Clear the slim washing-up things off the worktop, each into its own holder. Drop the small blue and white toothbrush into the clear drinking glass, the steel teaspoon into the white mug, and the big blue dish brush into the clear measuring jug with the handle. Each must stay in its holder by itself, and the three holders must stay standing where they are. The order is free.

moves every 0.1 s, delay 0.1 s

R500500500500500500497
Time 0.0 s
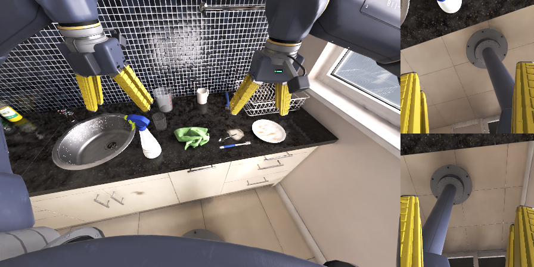C547 R539562329500600500600500498110e621527316 L445555324500600500600500498110e366529322

R502505503500502500500
R505512508500505500489
R509521514500510500500
R511529519500515500482
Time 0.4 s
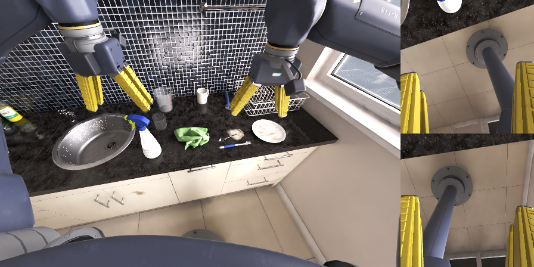C547 R541567332500600500600500490101e623531316 L445555324500600500600500498110e366529322

R513534522500518500500
R514535523500519500491
R514535523501520500500e508529498
R514536523501519500489e507530498
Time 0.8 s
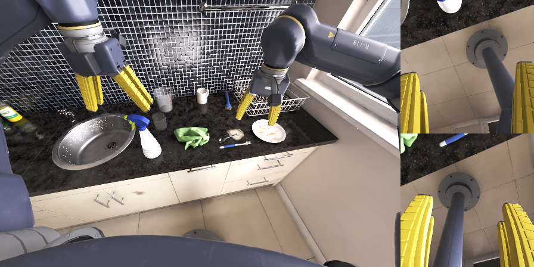C547 R547581341500600499593500464083e626542315 L445555324500600500600500498110e366529322

R514536523501519500500e506529497
R514536522501519500490
R513536522500519500500
R512537522500519500490
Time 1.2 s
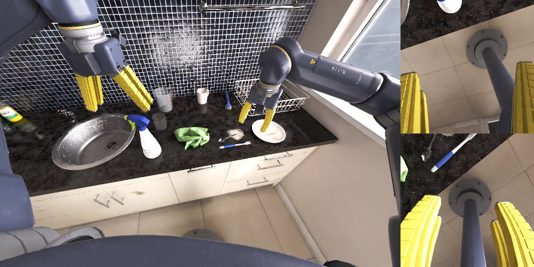C547 R553597351500600499579500439068e629554314 L445555324500600500600500498110e366529322

R513537522501519499500
R513537521501519499489
R512537520501520500500e500530496
R512538520501520500489e499531496
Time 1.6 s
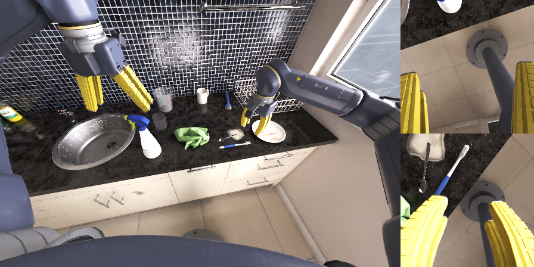C547 R558613360500600499559499419051e629565312 L445555324500600500600500498110e366529322

R512539520501519500500e497529496
R511539519501519500491e496528497
R509538516501518500500e495528497
R507537514501517500496
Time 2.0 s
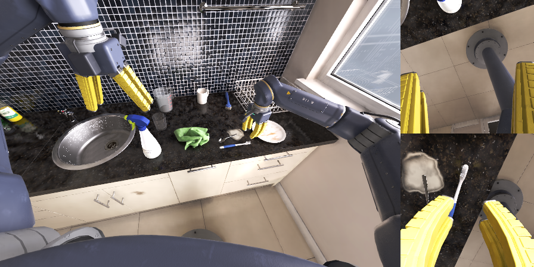C547 R563629368500600499534499406037e627577311 L445555324500600500600500498110e366529322

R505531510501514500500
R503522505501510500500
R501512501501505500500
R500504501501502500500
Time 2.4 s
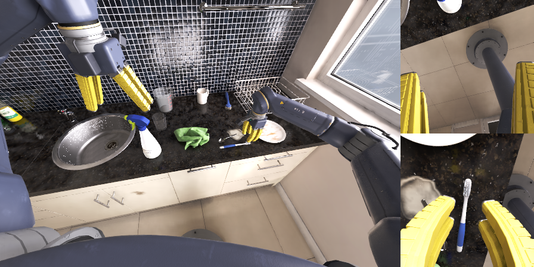C547 R565639370500600499519499402034e626583310 L445555324500600500600500498110e366529322

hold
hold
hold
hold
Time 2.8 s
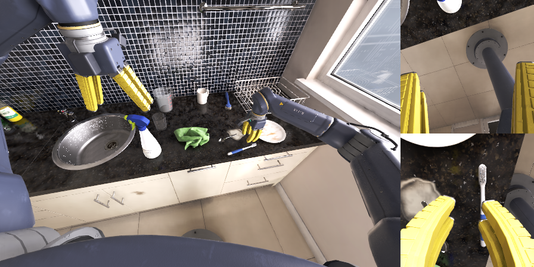C547 R565639371500600500518500402034e626584310 L445555324500600500600500498110e366529322

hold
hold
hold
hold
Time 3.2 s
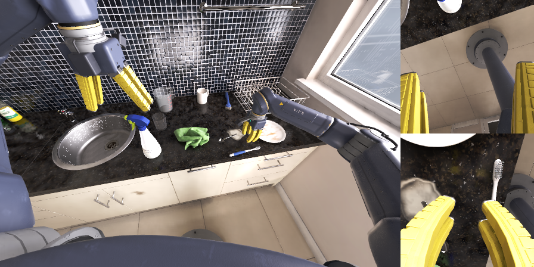C547 R565639371500600500518500402034e626584310 L445555324500600500600500498110e366529322

R507500494500499500500
R515501487500497500500
R524502481500496500500
R526506479500494500500
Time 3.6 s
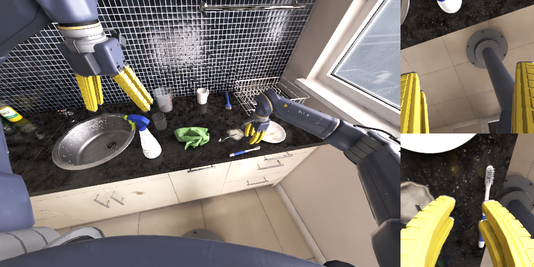C547 R570640366500600500522500402034e632584305 L445555324500600500600500498110e366529322

R521518484500494500500
R512529490499495500500e506516486
R505531496499497500500
R501527499500499500472
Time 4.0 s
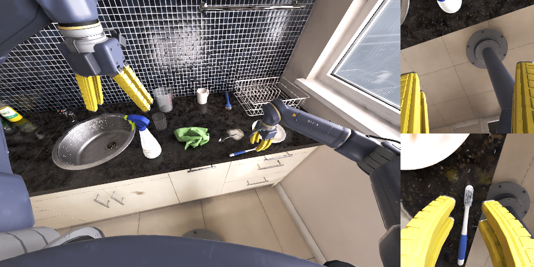C547 R576648361500600500529500404034e636586299 L445555324500600500600500498110e366529322

R500519500
R500513500
R500507501
hold
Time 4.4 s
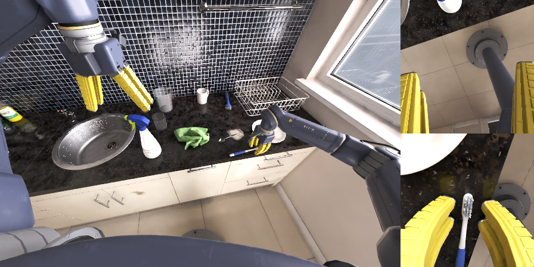C547 R576654361500600500529500404034e635591298 L445555324500600500600500498110e366529322

R500507500
hold
hold
hold
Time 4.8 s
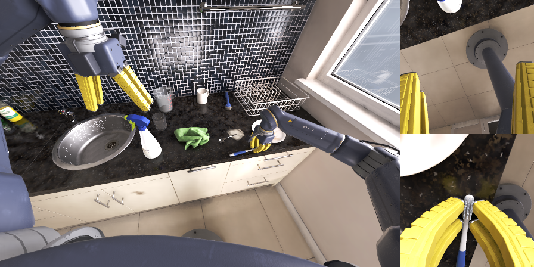C547 R576655361500600500529500404008e635591298 L445555324500600500600500498110e366529322

R499491500500499500497
R497476500500498499497
R492461503501493496497
R486455505502487494500e493470520
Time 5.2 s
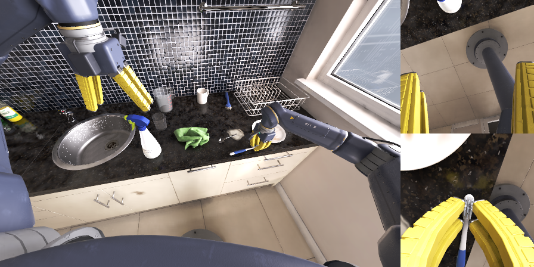C547 R575646361502600501533500406007e635585301 L445555324500600500600500498110e366529322

R480455508503484492500e488469525
R475458509504483492500
R470462511504482492500
R467465512504482492500e475460529
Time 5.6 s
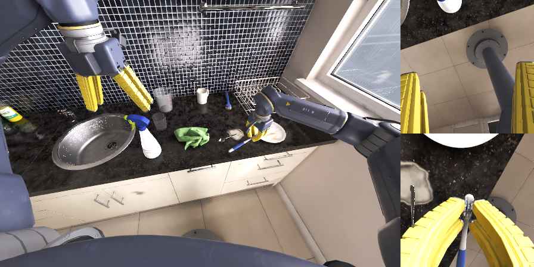C547 R567630365511599508553501415007e631575308 L445555324500600500600500498110e366529322

R464469513505483493500e472461528
R462471514506483494500e470468525
R460474514506483494500e468469524
R459476515507483494500e467467522
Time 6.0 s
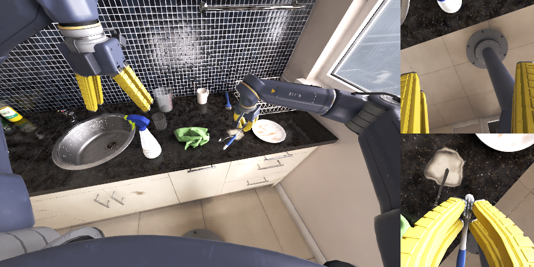C547 R549616371519596521575500434007e616557323 L445555324500600500600500498110e366529322

R458478515507482495500
R457480515507482496500
R456482516508482496500e467478515
R455483516508482496500e466476513
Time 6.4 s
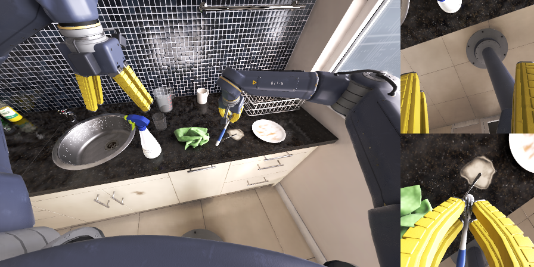C547 R531607378518591536590500456007e602546330 L445555324500600500600500498110e366529322

R455483516509483497500
R456485516509483498500
R455487516509482499500e472488507
R454487516509482499500e472486506
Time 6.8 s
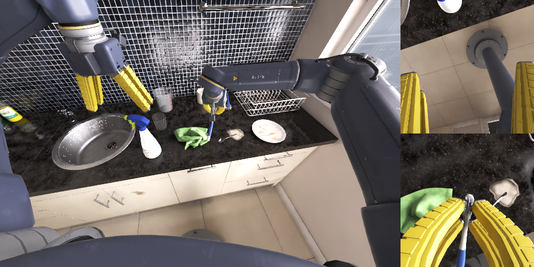C547 R514601384512586549597499477007e591540334 L445555324500600500600500498110e366529322

R454488516509482500500
R454489516509482500500
R454490516509482501500
R452491516510482501500
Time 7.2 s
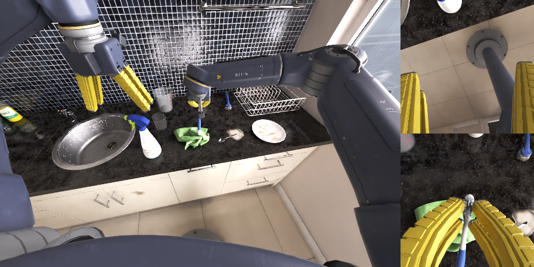C547 R492596392497578563600499506007e577536337 L445555324500600500600500498110e366529322

R453492516510482502500e481513505
R453493516509482503500e483517504
R453494516509482504500e483519504
R452494516509482504500e483520503
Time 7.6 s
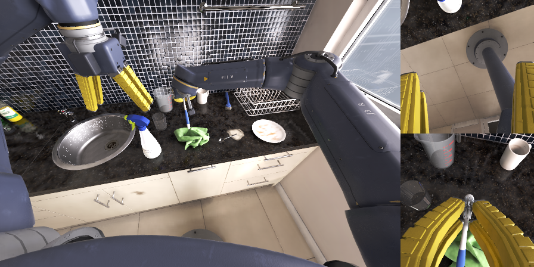C547 R474593398480570568596500528007e570540338 L445555324500600500600500498110e366529322

R453495516509482504500e483522503
R453496516508482505500e482524502
R453497516508482506500e481526501
R453497516508482507500
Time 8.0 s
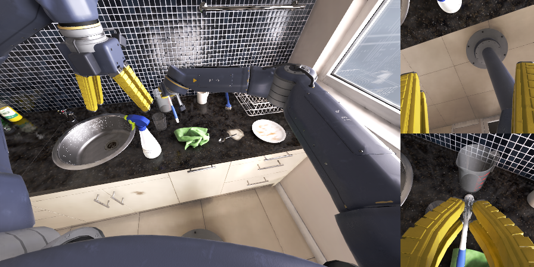C547 R451591405456559568584500555007e559550340 L445555324500600500600500498110e366529322

R453499515508482507500
R453500516507482507500
R454502515506483507500
R458503514506484507500
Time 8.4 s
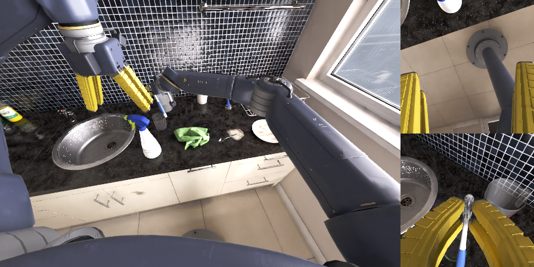C547 R431591412435548558567500574007e546558339 L445555324500600500600500498110e366529322

R467503511505488506500e470502496
R478502509503492505500
R490500506
R498501503
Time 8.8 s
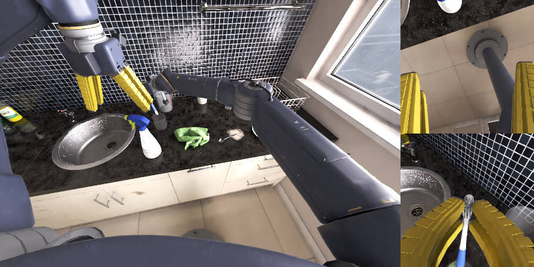C547 R420591415425541551556500583007e536559338 L445555324500600500600500498110e366529322

hold
hold
R502505501
R503512501e501501500
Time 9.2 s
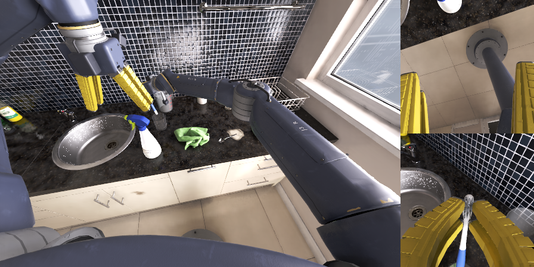C547 R420592416425541552556500583007e536559337 L445555324500600500600500498110e366529322

R504522500e502504500
R505528498e503511500
R507533497e504514500
R507532497e505516499
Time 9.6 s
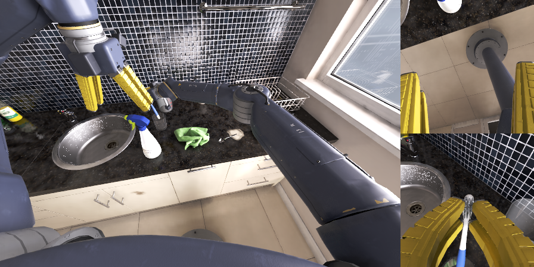C547 R422603415425541552557500582007e537563337 L445555324500600500600500498110e366529322

R505529496e504518499
R504525497500500500529
R503518498
R503511499
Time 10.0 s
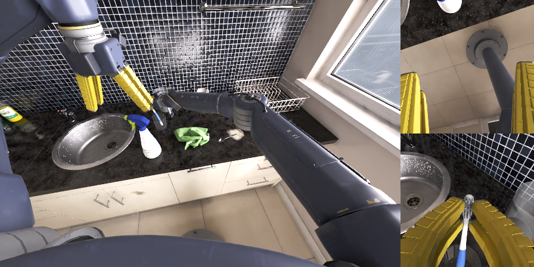C547 R424613414425541552556500583007e539569337 L445555324500600500600500498110e366529322

R502506499e501501500
hold
hold
hold
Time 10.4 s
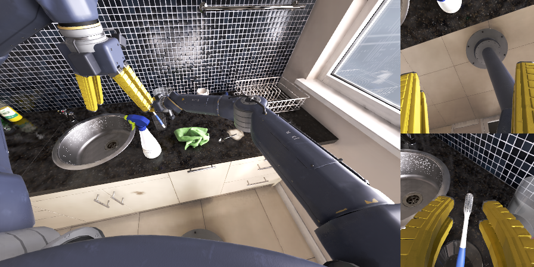C547 R425615414425541552557500582037e539571337 L445555324500600500600500498110e366529322

hold
hold
R507496497
R518493494
R534491496499504499500
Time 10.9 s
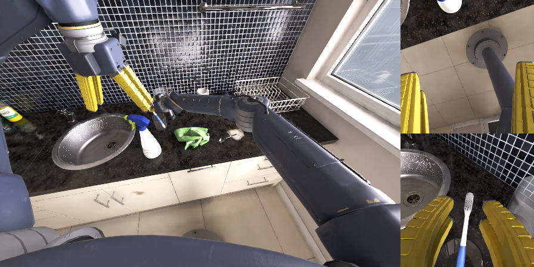C547 R427614413425541552557500582037e541571337 L445555324500600500600500498110e366529322

R545492499498507497505
R551494503498510497500
R554497507497512497508
R554500510496513496500
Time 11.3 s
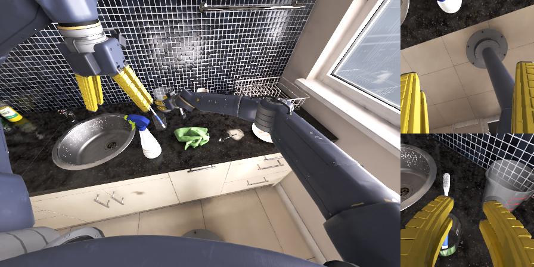C547 R449611413434545560568500574045e563573338 L445555324500600500600500498110e366529322

R554501513496513496504
R554503514496513497500
R555505515496513497500
R554506515496513497500
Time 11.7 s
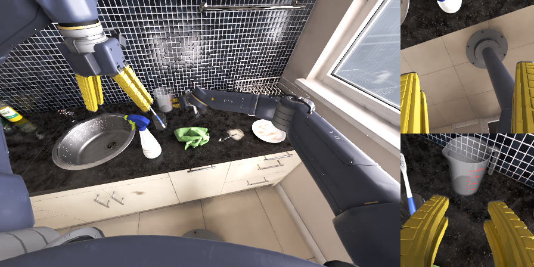C547 R472612419449552569580500559050e577571336 L445555324500600500600500498110e366529322

R553506516496513496505e523496496
R552507516495513497500
R552508516495513497500
R553508517496514498503
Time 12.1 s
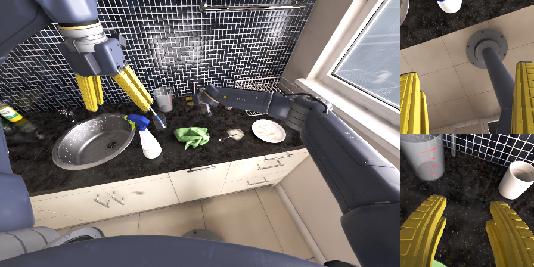C547 R491615424463557573589500545056e584569335 L445555324500600500600500498110e366529322

R552509518496514498506
R552510518495513498500
R551510518495513498500
R551511518495513498500
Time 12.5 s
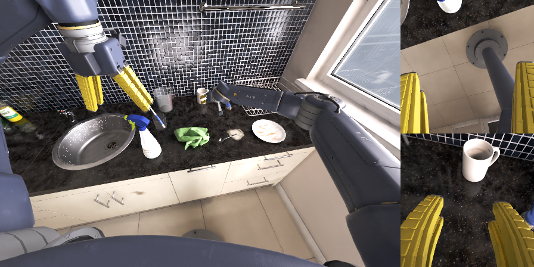C547 R517619433481564575597500525063e592567333 L445555324500600500600500498110e366529322

R550513518495513499506
R550516518495514499500
R549518518495514499500
R544519516495512499500e497510500
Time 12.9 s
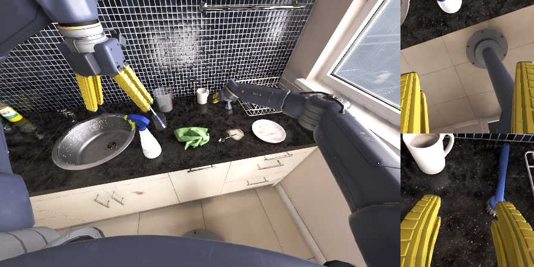C547 R538626441496569572600500506069e594568332 L445555324500600500600500498110e366529322

R539521514496511500503
R527520510497509500500
R514516506498506500500
R504509502
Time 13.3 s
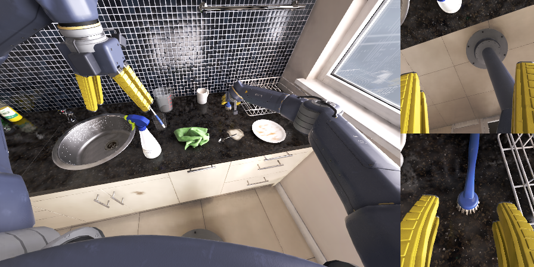C547 R550634445504573568600500493073e591572333 L445555324500600500600500498110e366529322

hold
hold
hold
R499506502
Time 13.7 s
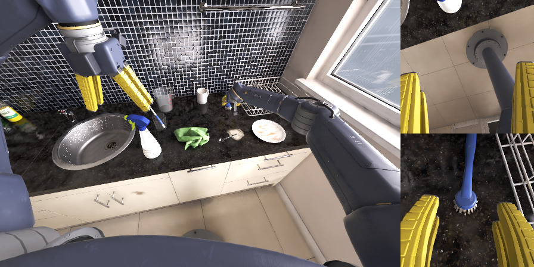C547 R550635445505573568600500492073e591573333 L445555324500600500600500498110e366529322

R499513506500501499500
R500521510
R500525513
R501525512
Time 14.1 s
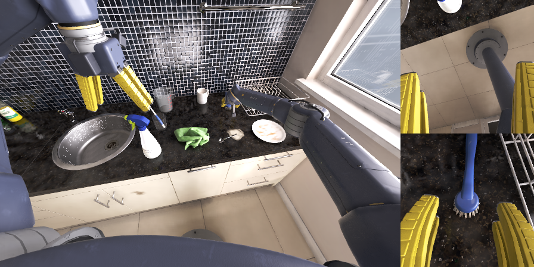C547 R550642449506573568600499492073e583578334 L445555324500600500600500498110e366529322

R500522510501500500460
R500515508501500500460
R500511505500500500460
hold
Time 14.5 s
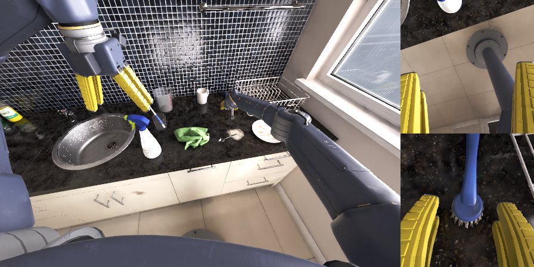C547 R550650452506573568600500492070e575583334 L445555324500600500600500498110e366529322

R500502500500500500460
R501500500500500500460
R500500500500500500460
R500500500500500500490
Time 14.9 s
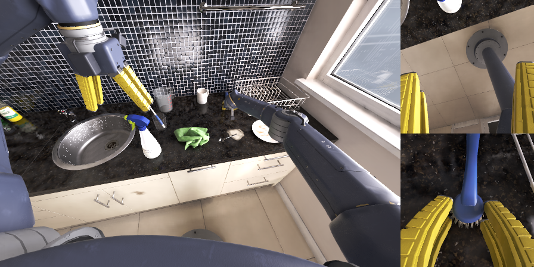C547 R550650452506573568600500492038e574583334 L445555324500600500600500498110e366529322

R500501500500500500490
R500501500500500500490
R500502500500500500490
R500502500500500500490
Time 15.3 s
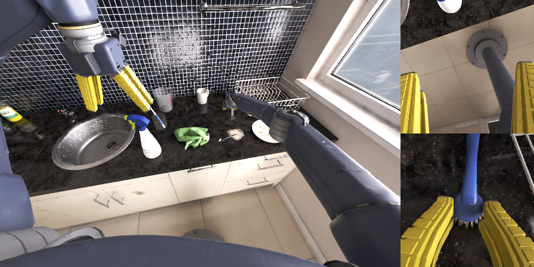C547 R550650453506573568600500492035e575583334 L445555324500600500600500498110e366529322

hold
R500498499
R500491497
R498479493
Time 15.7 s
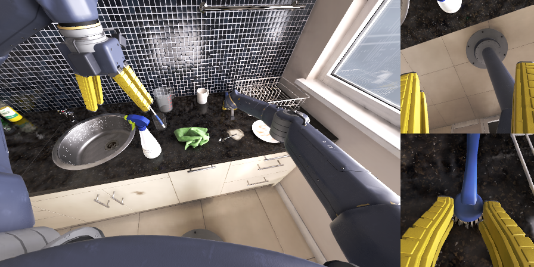C547 R550648452506573568600500492035e577582334 L445555324500600500600500498110e366529322

R497468488
R496464483
R496465480499500500473
R497475484
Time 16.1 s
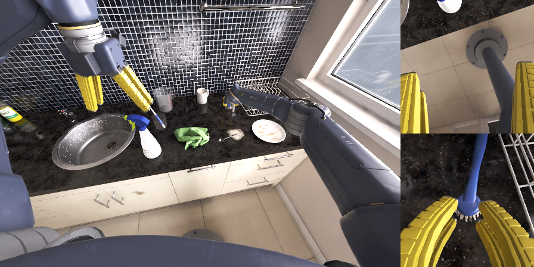C547 R549636446506572569600499492026e586575334 L445555324500600500600500498110e366529322

hold
hold
hold
hold
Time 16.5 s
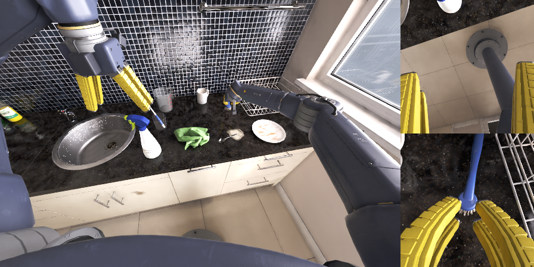C547 R548632444506573568600500492006e591569333 L445555324500600500600500498110e366529322

hold
R500500500500500500540
R500500500500500500540
R500500500500500500540
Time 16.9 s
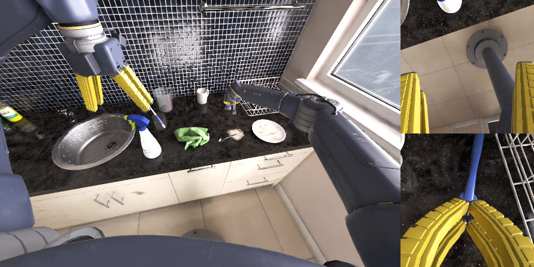C547 R548632444506573568600500492005e591569333 L445555324500600500600500498110e366529322

R500500500500500500540
R500500500500500500540
R500500500500500500540
R500500500500500500529
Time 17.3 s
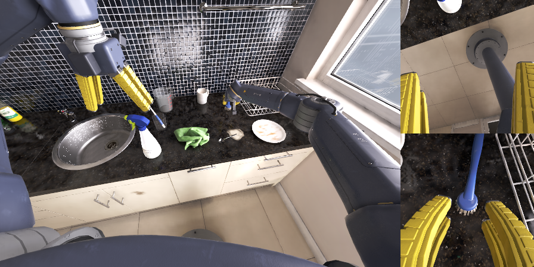C547 R548632444506573568600500491050e591569333 L445555324500600500600500498110e366529322

hold
hold
hold
R501503502
R501510507499501501500
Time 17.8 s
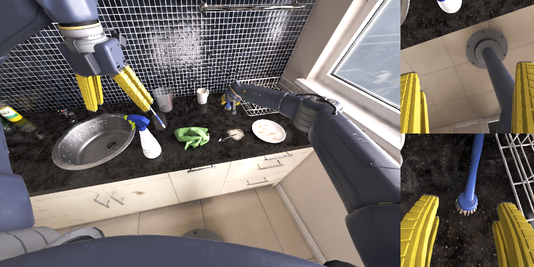C547 R548632444506573568600500492074e591570333 L445555324500600500600500498110e366529322

R501518512497503501500
R502525516496504500500
R502528516496504500500
R503529514497504501500
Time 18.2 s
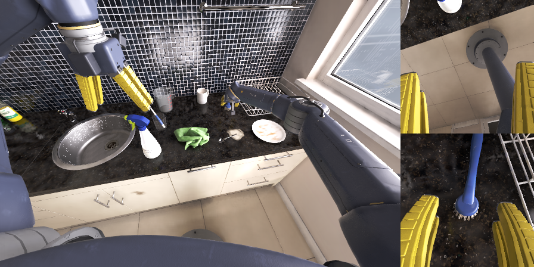C547 R549640449508576564599500488074e577576335 L445555324500600500600500498110e366529322

R502523511498504500460
R501517506498503500460
R500509503499502500460
R501504501500501500460
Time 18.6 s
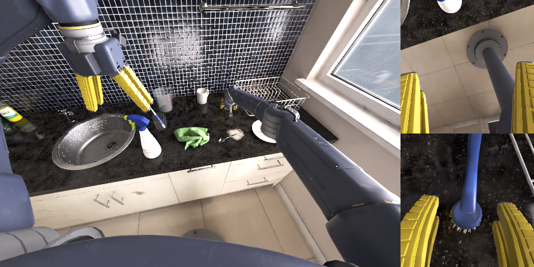C547 R550649453510579561599500483067e563581336 L445555324500600500600500498110e366529322

R500500501500500499460
R500499501500500499460
R500500500500500500490
R500501500500500500490
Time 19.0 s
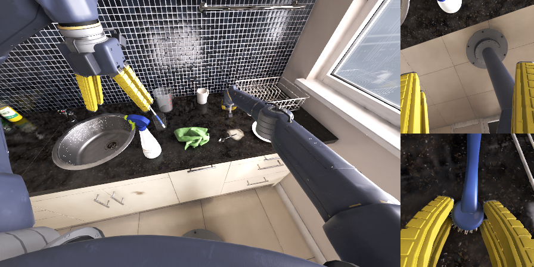C547 R550649453511579561598500483035e562581336 L445555324500600500600500498110e366529322

R500501500500500500490
R500501500500500500490
R501501500500500500490
R501501500500500500490
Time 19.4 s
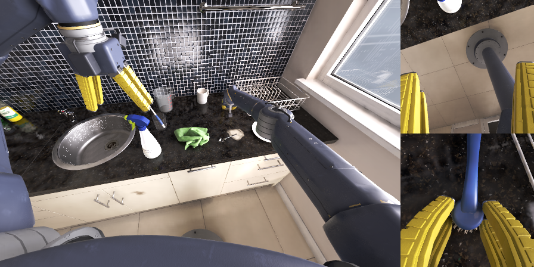C547 R550649453511579561599500483035e562581336 L445555324500600500600500498110e366529322

R500501498500500500490
R499501493500500500490
R497500485500500500490
R496500476
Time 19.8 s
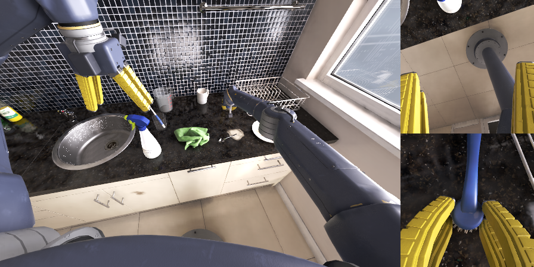C547 R550649451511579561598500483034e570580335 L445555324500600500600500498110e366529322

R495500471
R495500470
R496500476
R497500483
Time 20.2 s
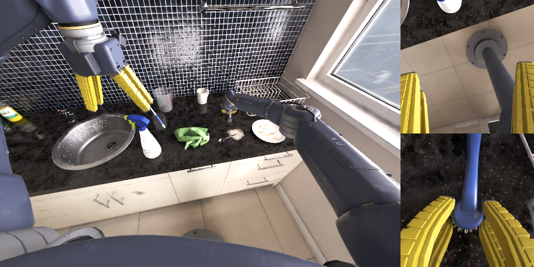C547 R548649441511578561598500483034e583577334 L445555324500600500600500498110e366529322

R498500490499500501535
hold
hold
hold
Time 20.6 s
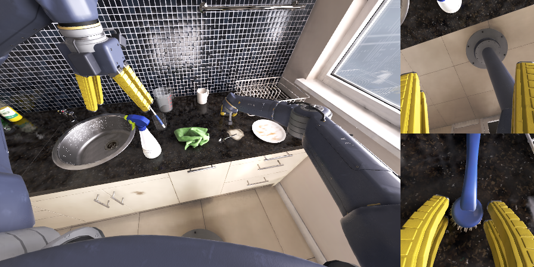C547 R547649436510579561598501482063e588576333 L445555324500600500600500498110e366529322

hold
hold
R500500500498500500500
R500500499495500500500
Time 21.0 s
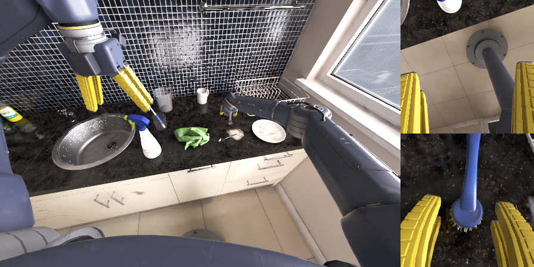C547 R547649436510579560598500483069e588576333 L445555324500600500600500498110e366529322

R500500499491500501500
R500500499488500502500
R500501499486500503500
R499502498485500503500
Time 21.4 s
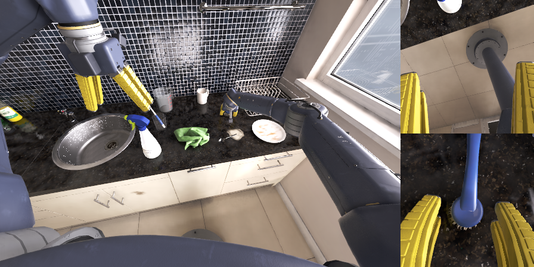C547 R547650435509586551598500483069e584575334 L445555324500600500600500498110e366529322

R500502498486500502500
R499502499489500502500
R499502499493500501500
R499502499496500500500
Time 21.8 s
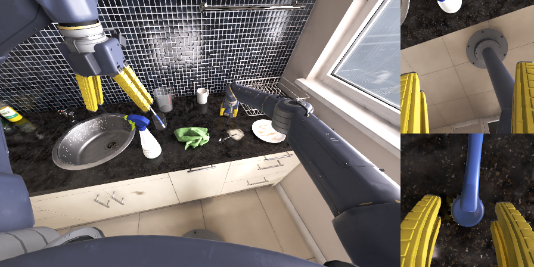C547 R547650435505595532599501483069e571574337 L445555324500600500600500498110e366529322

hold
hold
hold
R502501502501501500460
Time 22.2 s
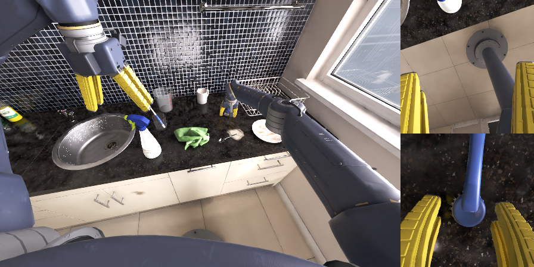C547 R547651435505595530599500483069e569574337 L445555324500600500600500498110e366529322

R504502504501501500460
R503502503500500500460
hold
hold
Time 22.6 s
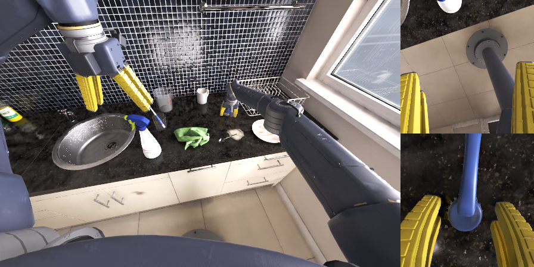C547 R548651436505595530598500483061e567575337 L445555324500600500600500498110e366529322

R500499500500500500460
R500499501500500500460
R500500500500500500462
hold
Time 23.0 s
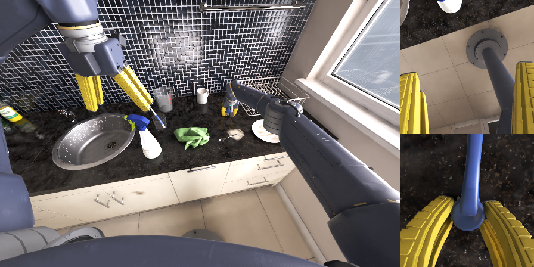C547 R547651436505595530598500483036e567575337 L445555324500600500600500498110e366529322

hold
hold
R500494501
R500487500
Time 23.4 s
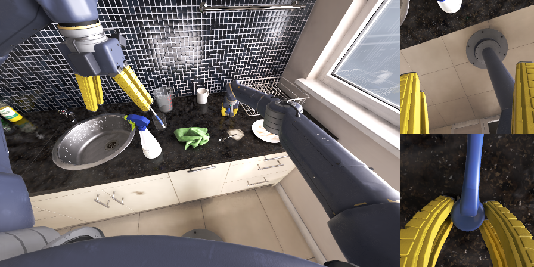C547 R548651436505595530598500483035e567574337 L445555324500600500600500498110e366529322

R498476498
R496470496
R495467495
R493471493
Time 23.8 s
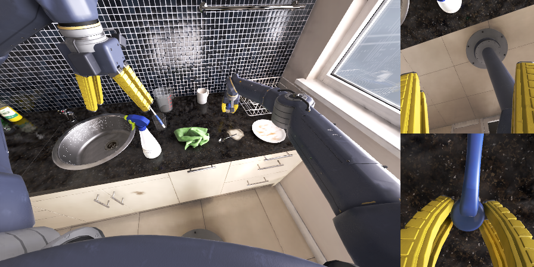C547 R546639434506595531598500483035e574566337 L445555324500600500600500498110e366529322

R494478494500500500500
R495486495
R498494497
hold
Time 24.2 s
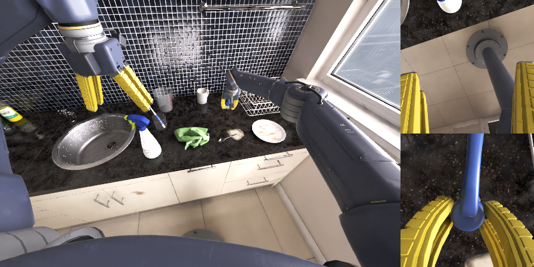C547 R544633432506595531598500483035e578561337 L445555324500600500600500498110e366529322

hold
hold
R499489499501502502500e506498499
R497476498501504505500
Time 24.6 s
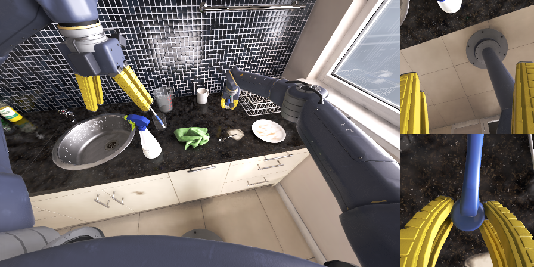C547 R544631432505595531598501481035e579561337 L445555324500600500600500498110e366529322

R494461496501506509500
R488452495502508512500
R482448495503511513500
R477450496502512514500
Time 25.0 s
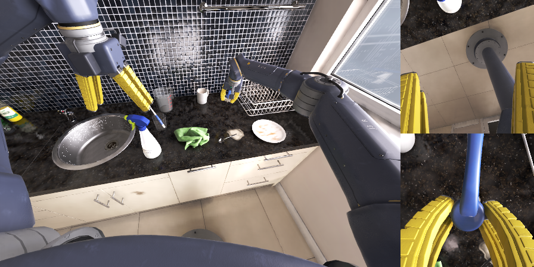C547 R539612430494594534594517470035e586553336 L445555324500600500600500498110e366529322

R474454498502512515500
R473460499502512515500
R472465500502513515500
R470469501502513516500
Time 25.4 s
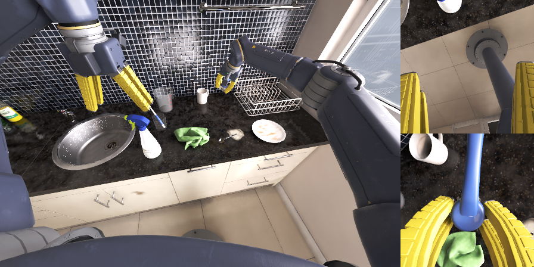C547 R529596430483591538583534456035e588548335 L445555324500600500600500498110e366529322

R470472501501512516500e497503501
R472475501501512516500
R473477502500512516500
R472479502500511516500
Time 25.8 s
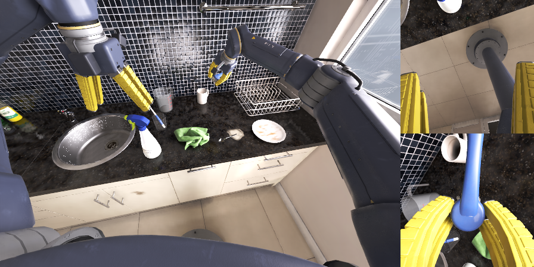C547 R516583430469584544560554441035e585548336 L445555324500600500600500498110e366529322

R472480502500511516500
R472482502500511516500
R474483502499510517500
R474485503499510517500
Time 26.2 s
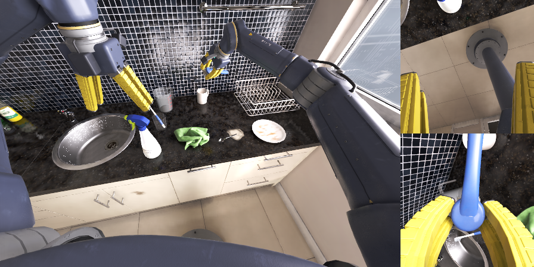C547 R504576431457576549536564432035e582551337 L445555324500600500600500498110e366529322

R474486503499510517500
R474487502498510517500
R475488502498510517500
R475488503498509517500e488519501
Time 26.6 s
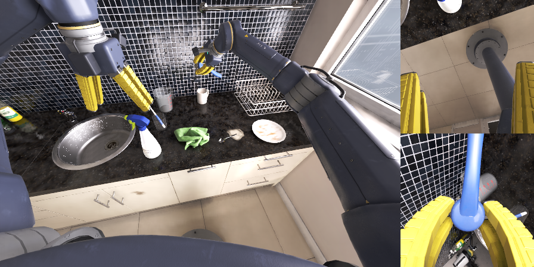C547 R494571432448567553512567427035e579554337 L445555324500600500600500498110e366529322

R475489503498508518500
R476491504497509518500
R477491503497508518500
R476491503498508518500
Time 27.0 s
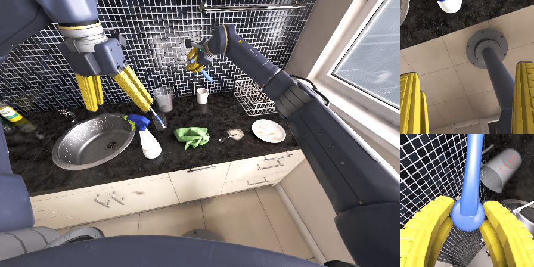C547 R484566434440555558485564424035e574562338 L445555324500600500600500498110e366529322

R476492503498508518500
R476493503497507518500
R477493503497506518500
R478495504497506518500
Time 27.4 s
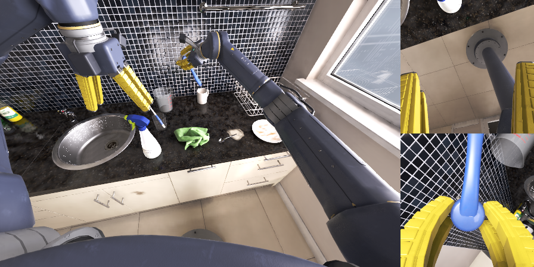C547 R474563435433541562462553424035e567569338 L445555324500600500600500498110e366529322

R477495504497506519500
R477496503498506519500
R478497503498506519500
R478497504498505519500
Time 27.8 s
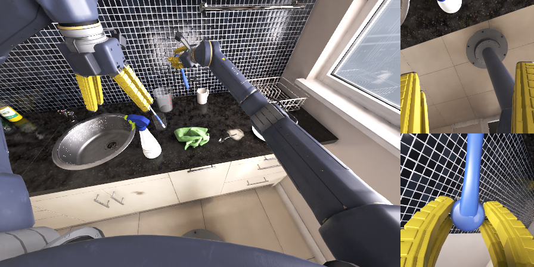C547 R463561436429523567441534427035e555581336 L445555324500600500600500498110e366529322

R478498504498505519500
R478499504498504519500
R479500504498504519500
R481501504498503518500
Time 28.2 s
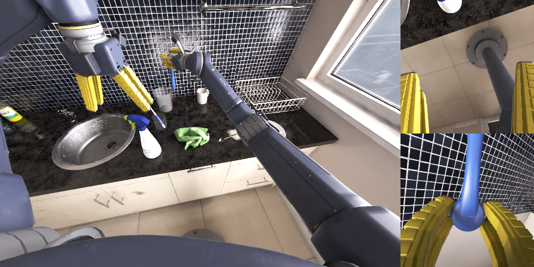C547 R455560438429508570432516429035e546588333 L445555324500600500600500498110e366529322

R485503503499503515500
R490502502500502511500
R494502501
hold
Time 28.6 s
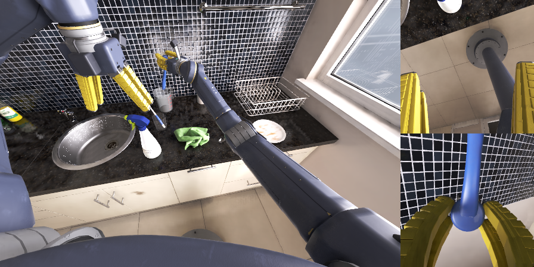C547 R449561439431495572428500431035e535594329 L445555324500600500600500498110e366529322

R500500500
hold
hold
Re504498502
Re511494505
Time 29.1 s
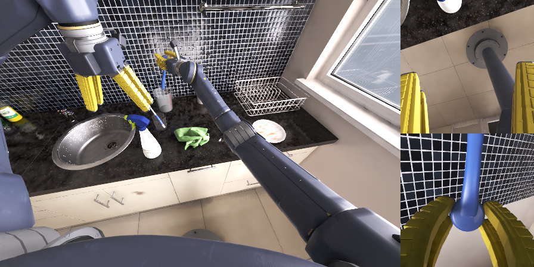C547 R449561439431495572428501431035e535593329 L445555324500600500600500498110e366529322

Re516490507
Re516488508
Re516488507
R500500500e514488506
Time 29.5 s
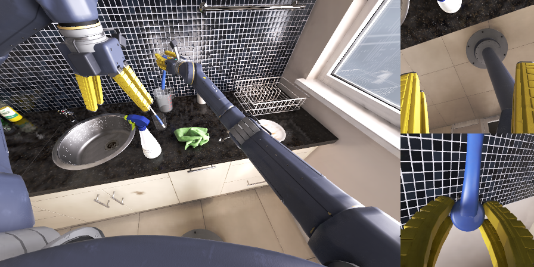C547 R449561439431495572428501431035e541589332 L445555324500600500600500498110e366529322

R499506501499500500500e509492504
R497514502
R495525505
R493535507
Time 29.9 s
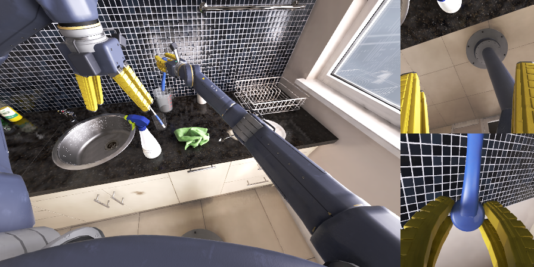C547 R448566440431495572428500431035e542587333 L445555324500600500600500498110e366529322

R492540507
R492540506
R492539507
R493539507
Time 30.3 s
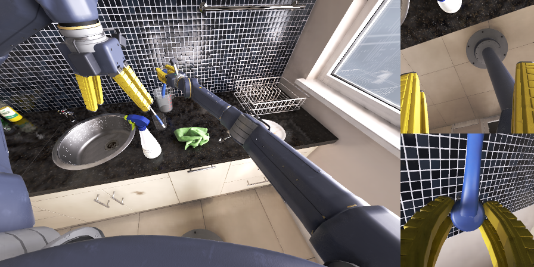C547 R444584443431495572428500431035e539585333 L445555324500600500600500498110e366529322

R496534507
R497529506499500500540
R497521504499500500540
R497515502499500499540
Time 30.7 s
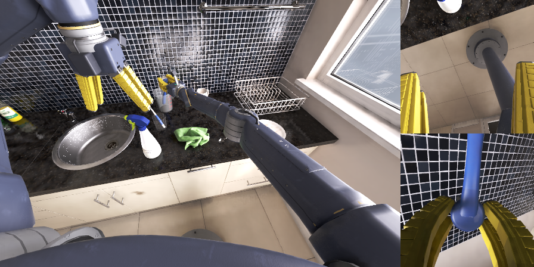C547 R443595445431495572428500431035e532581333 L445555324500600500600500498110e366529322

R499508501500500499540
R499503501500500499540
R500501501500500500534
hold
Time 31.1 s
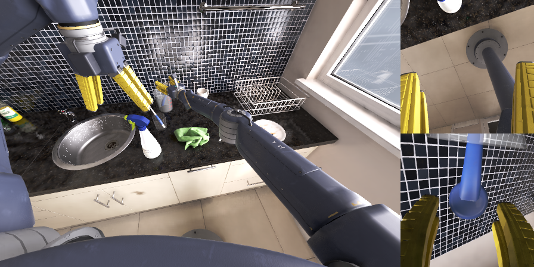C547 R442598446431495572428500431080e527580332 L445555324500600500600500498110e366529322

R500500500
hold
hold
R504493496499501500500
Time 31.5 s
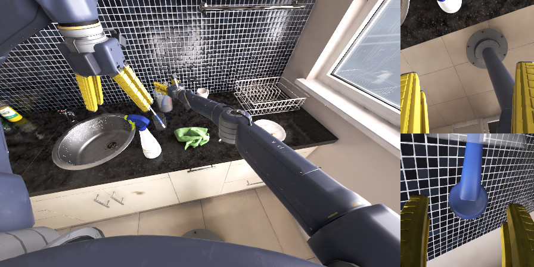C547 R442598446431495572428500431094e527580332 L445555324500600500600500498110e366529322

R509485491
R514478486499499499500
R515477483498496498500
R519476482498496497500e532529494
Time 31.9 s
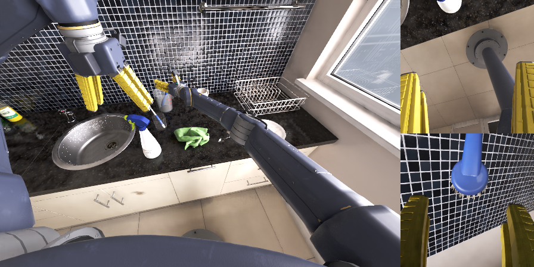C547 R447590441430498571429499430094e543589332 L445555324500600500600500498110e366529322

R526474478498496497500e535528492
R533473472497495496500
R538474467496494495500
R539477465495493495500
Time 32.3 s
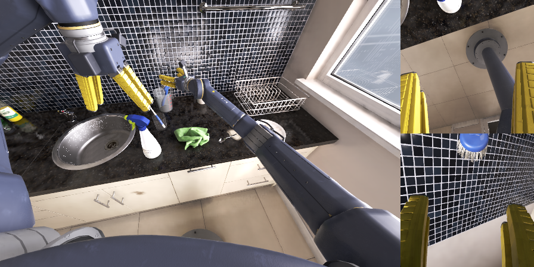C547 R460579430426506567433500426094e561598330 L445555324500600500600500498110e366529322

R539481464495493495500
R540484464495493494500
R540487464495493494500
R541488464495492494500
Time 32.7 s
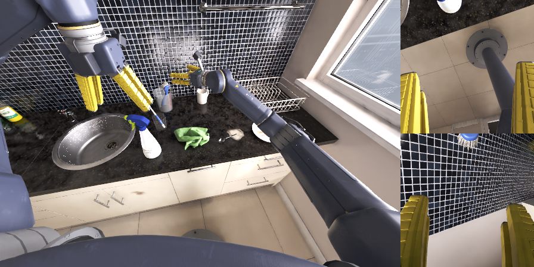C547 R475572417422515561438500421094e580595329 L445555324500600500600500498110e366529322

R541490464496492494500 L507501504500497500500
R542491464496493494500 L516502510500494500493
R542494464495493494500 L527505517500490500500
R543494464495493493500 L536507522500485500487
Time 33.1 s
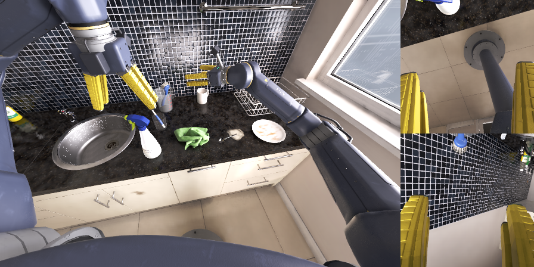C547 R493568402419525553445500416094e602588324 L450556327500600500600500504110e368529324

R543495465495492493500 L541508524500481500500
R544496464495492494500 L542508525500480500482e542508528
R544497464496493494500 L541510525500481500500e541510526
R544498464496493493500 L541511525501481500495e541510523
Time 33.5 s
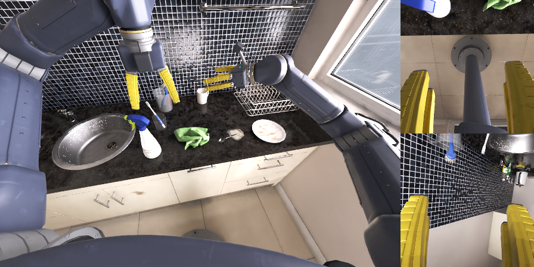C547 R514565384417536543454501411094e626579311 L469560339500600499594501534092e389532339

R544498465496493493500 L541512525501481500500
R544498464496493493500 L541512525501480500494
R544500464496493493500 L541514525501480499500
R544500465496493493500 L541515524501481499494
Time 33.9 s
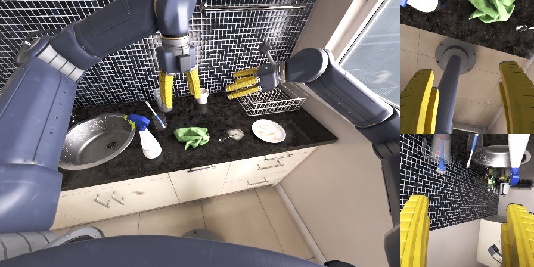C547 R533564369418547534463501407094e641572298 L487565349500600499580501560082e406536346

R544500465496494493500 L540517524501481499500
R544501465496494493500 L539518524501481500493
R545502464496494493500 L539520524501480500500e535508508
R544502464497493493500 L538522524501480499494e534508506
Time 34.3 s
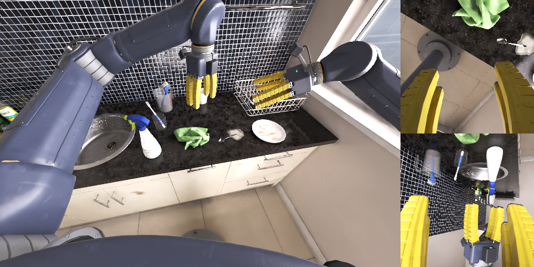C547 R549565356421555526470501405094e651568286 L501571358499600499563501578070e418539350

R545502465497493493500 L537523523501481499500e534514505
R544502465497493493500 L536525522501481499494e536519504
R543503466497494494500 L535527522501481500500e535522503
R541503467497494494500 L533530521501481500493e533518501
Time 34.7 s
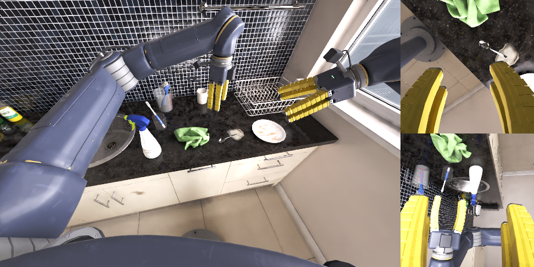C547 R570566338425564516479501402094e662561265 L519583369499600499535501594060e438546353

R535503472498495495500 L532533520501480499500e531517500
R526502480498497496500 L530534519501480499494e530521499
R515502489 L527537517501480499500e529527497
R506501496499499499500 L525540516501481500493e526524496
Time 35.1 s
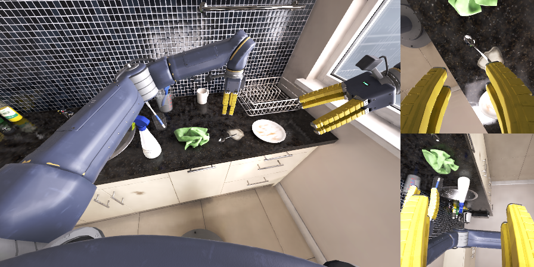C547 R581566329428569512484500401094e665558255 L531595376500600499510501599050e448552352

L522543514501481500500e523524496
L519544513502480500494e521526495
L516546510502480499500e517526494
L513547508501481499493e513524494
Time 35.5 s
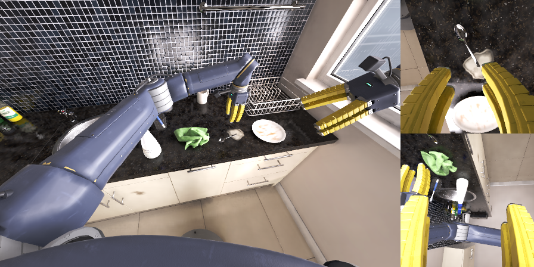C547 R582567329429569511485500401094e665557253 L541616381499600499478500597039e461565350

L509547506501481499500e510526494
L506546505501482499497e508528493
L502539503501485500500e505524494
L500529501501490500500
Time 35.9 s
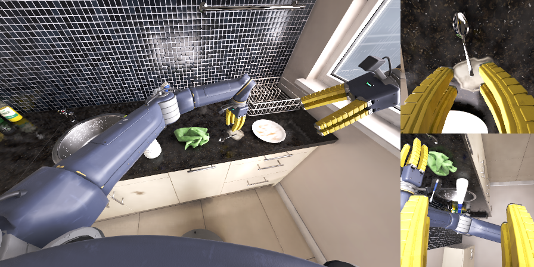C547 R582567329429569511485500401094e665557254 L544635383499600499454500589032e466575347

L500516500501495499500
L500506501500498499500
hold
hold
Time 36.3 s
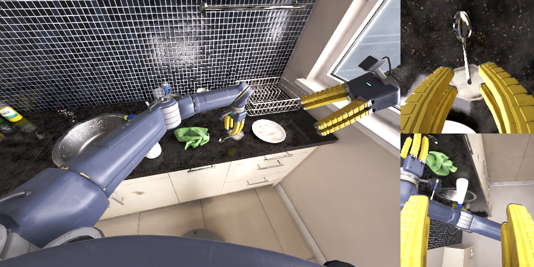C547 R582567329428569511485500401094e665557254 L544639384500600500449500586032e466578346

L500506499
L499514498
L499524498e501508498
L500528499e502509497
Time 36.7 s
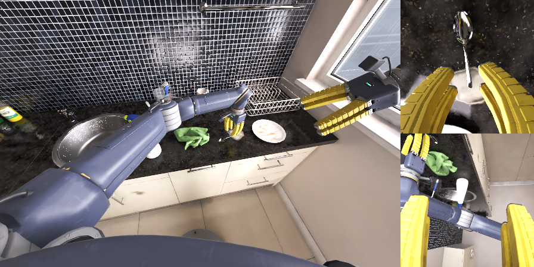C547 R582567329428569511485500401094e665557254 L543645383500600500449500586032e466581345

L500526499
L500521499500500500468
L499514500
L500510500
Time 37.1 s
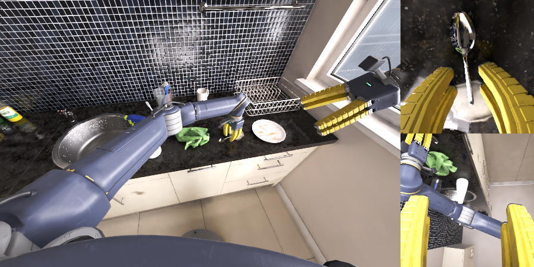C547 R582567329429569511485500401094e665557254 L544654383500600500450500586030e467585344

hold
hold
hold
hold
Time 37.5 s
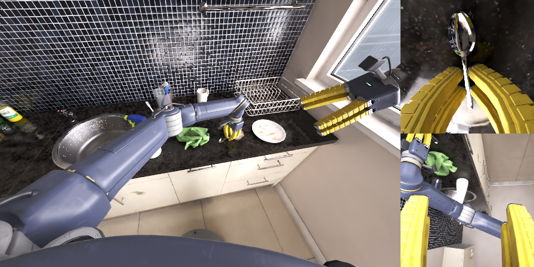C547 R582567329428569511485500401094e665557254 L544655383500600500450500586004e467585344

hold
hold
L500493502
L500482505501500499500
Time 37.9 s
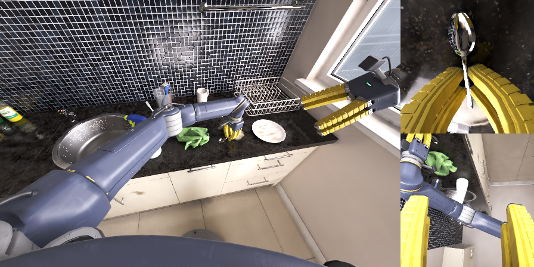C547 R582567329428569511485500401094e665557254 L544654383500600500450500586003e467585344

L502469516503499496500
L503463527505498492500
L505463538506498489500
L506468545507498488500
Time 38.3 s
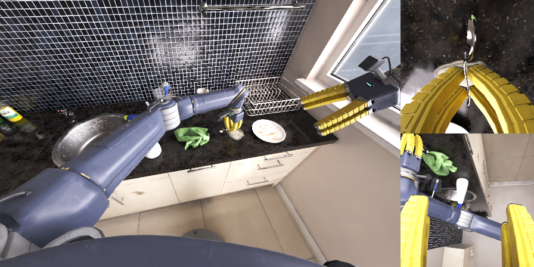C547 R582567329428569511485500401094e665557254 L544641391508600505448500585000e465580346

L507474549508498488500
L507478551509498488500
L507481550509498488500
L506484547508498489500
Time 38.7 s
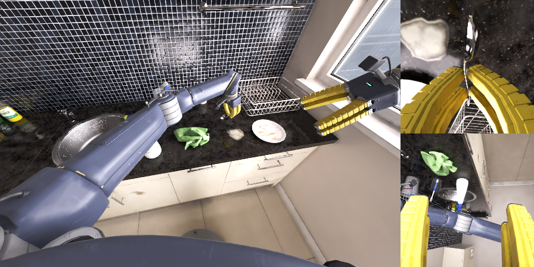C547 R582567329429569511485500401094e665557254 L548630414526595517446501584000e468574347

L505489537506498492500
L504493526505499495500
L503496513
L501499505502499499500
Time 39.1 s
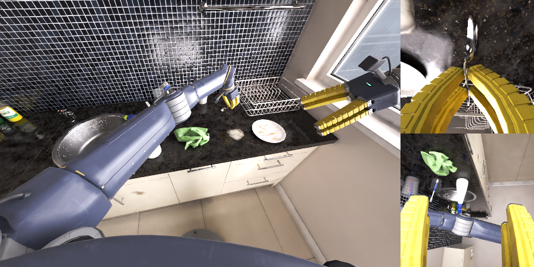C547 R582567329429569511485500401094e665557254 L549626426534591522444500583000e475571345

hold
hold
L506498504502501497500
L512496508504501493500
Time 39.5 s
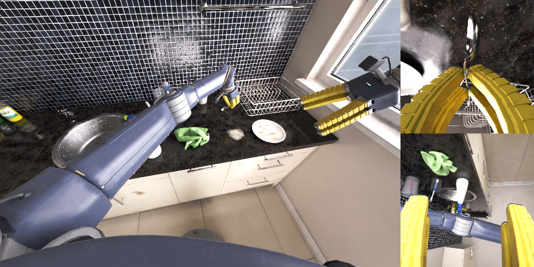C547 R582567329428569511485500401094e665557254 L549626426535591524444500583000e475571345

L519493513507500489500
L523490518510499486500
L525487520511499485500
L523485521512498484500
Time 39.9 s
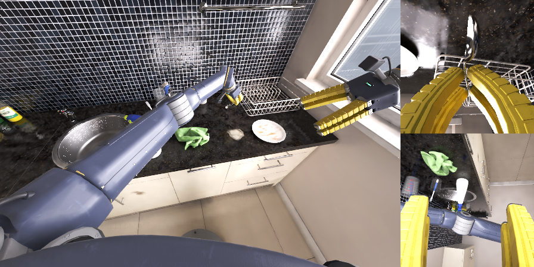C547 R582567329429569511485500401094e665557254 L558623432549581533444500583000e477573344

L520484522512498484500
L516483522512497484500
L511482522512496484500
L507481523512495484500
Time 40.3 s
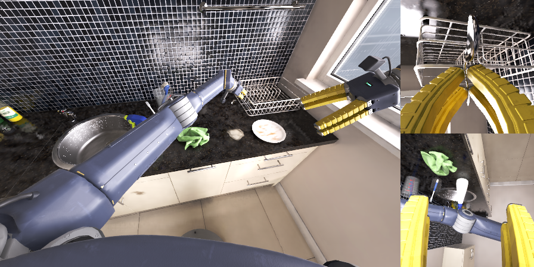C547 R582567329428569511485500401094e665557254 L566615442565559548441500581000e480576342

L501481525513494484500
L496483525513493485500
L487484526512491486500
L481485526512490487500
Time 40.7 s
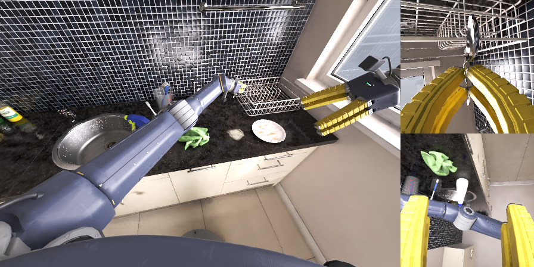C547 R582567329428569511485500401094e665557253 L565608451570538561435500576000e480579341

L473487527512488489500
L466489528511487490500
L461492526510487492500
L459496524509487493500e494514498
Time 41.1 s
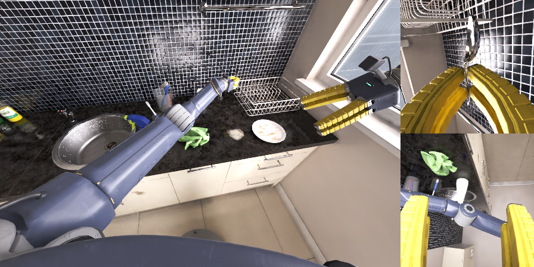C547 R582567329428569511485500401094e665557254 L551602464561515578422500562000e476584341

L461498520508488495500e496512497
L467501515506490496500e497510498
L471501513504491498500e498507498
L471502512504491498500e501505498
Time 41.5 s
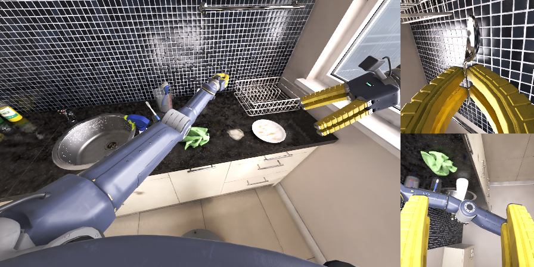C547 R582567329428569511485500401094e665557254 L536602471550505587413500550000e474589340

L468502512504491498500e502505497
L463504512504490498500e502505498
L460506512504489499500e501505498
L456507512503488499500e499505498
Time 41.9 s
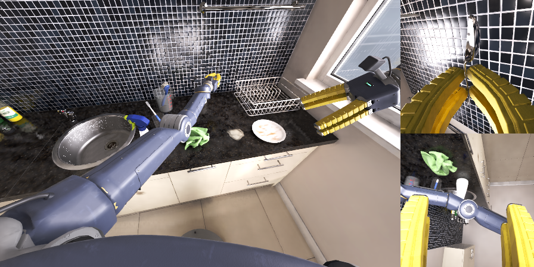C547 R582567329428569511485500401094e665557254 L521603476538499593407500538000e475591339

L455507511502488499500
L463506508502490500500
L475504504501493500500
L488502502500496500500
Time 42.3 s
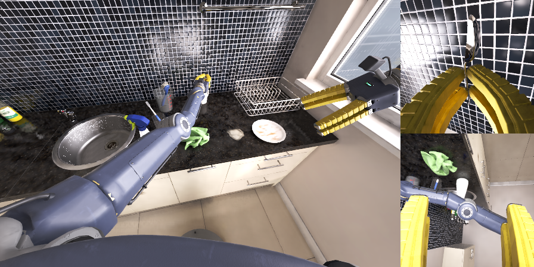C547 R582567329428569511485500401094e665557253 L506606480525497597403501525000e473592339

hold
hold
hold
L500503498
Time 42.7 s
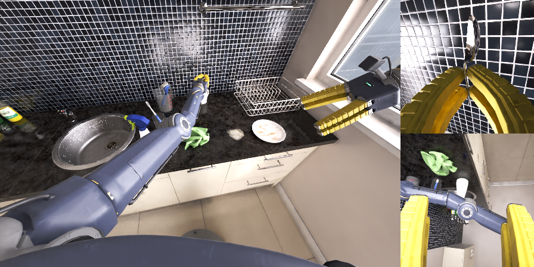C547 R582567329428569511485500401094e665557254 L505606480523497597403500523000e474592339

L499508497
L499516495500501501500
L499521495499501501500
L499522496498501501500
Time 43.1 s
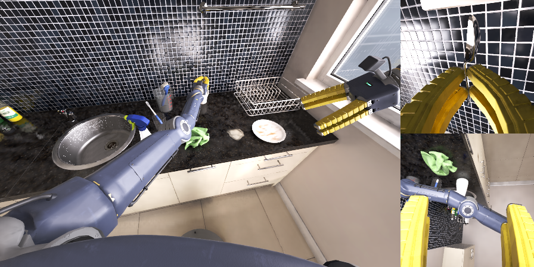C547 R582567329428569511485500401094e665557254 L505612478524498597403500524000e473595338

L499518498498501500527
L499513499
L500509499499501500500
L501505500
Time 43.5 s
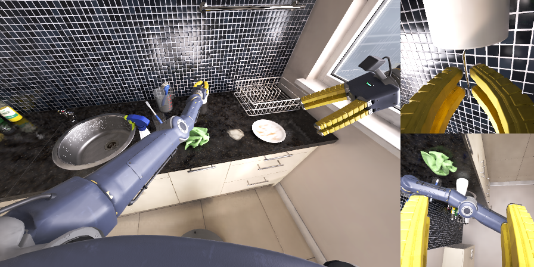C547 R582567329428569511485500401094e665557253 L504618477525499597403500525016e472595339

hold
hold
hold
hold
hold
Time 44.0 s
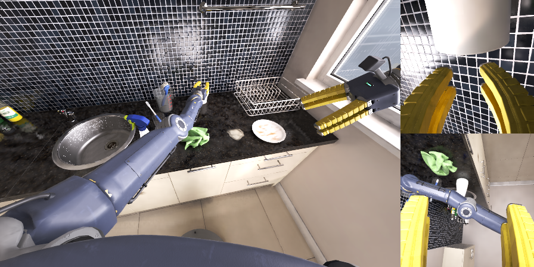C547 R582567329428569511485500401094e665557254 L504619477526500597403500526034e470594340

L500493499500500500503
L502485498500499500524
L508477497501498500500
L512472497501497500500
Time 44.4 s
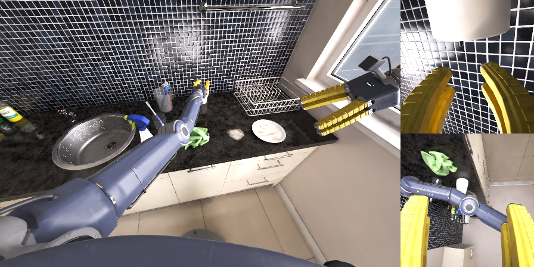C547 R582567329428569511485500401094e665557254 L505613477524500597403500524049e474599336

L516469497502497500533e501508496
L523466495502497499500e508500497
L529464495502496499534e519490498
L534463496502496500500e521481500
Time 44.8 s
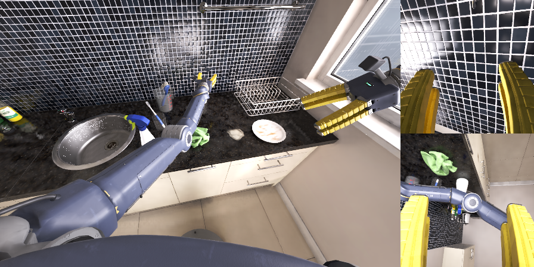C547 R582567329429569511485500401094e665557253 L513601475520498598402500521087e475600335

L531468497502496500516e514478504
L524477498e509481505
L516486499501498500500
L508493499
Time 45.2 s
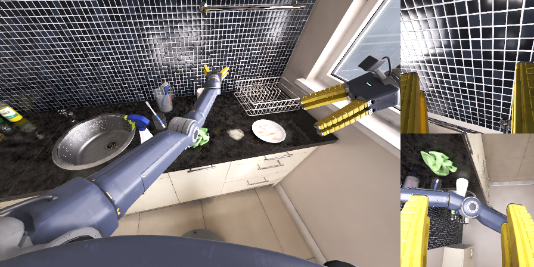C547 R582567329428569511485500401094e665557254 L525589474515496599401499515110e483590336

hold
hold
hold
hold
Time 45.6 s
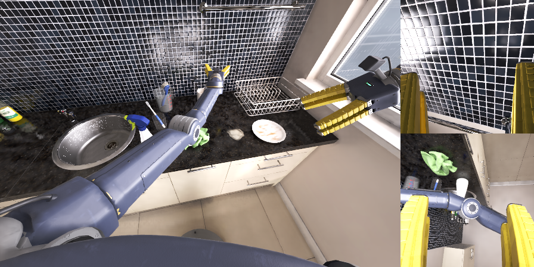C547 R582567329428569511485500401094e665557254 L526588474515495599401499515110e483590336

hold
hold
hold
hold
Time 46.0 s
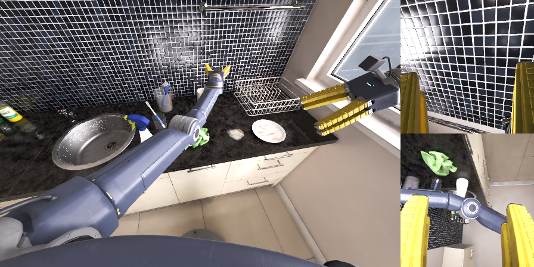C547 R582567329428569511485500401094e665557254 L526588474515495599401499515110e483590336

hold
hold
hold
hold
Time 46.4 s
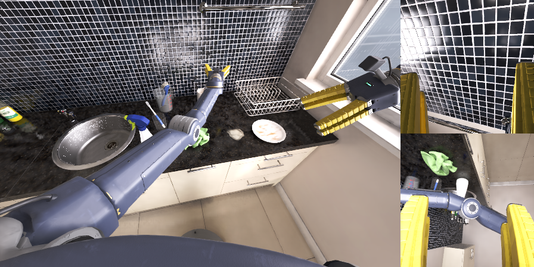C547 R582567329428569511485500401094e665557254 L526588474515495599401499515110e483590336

done
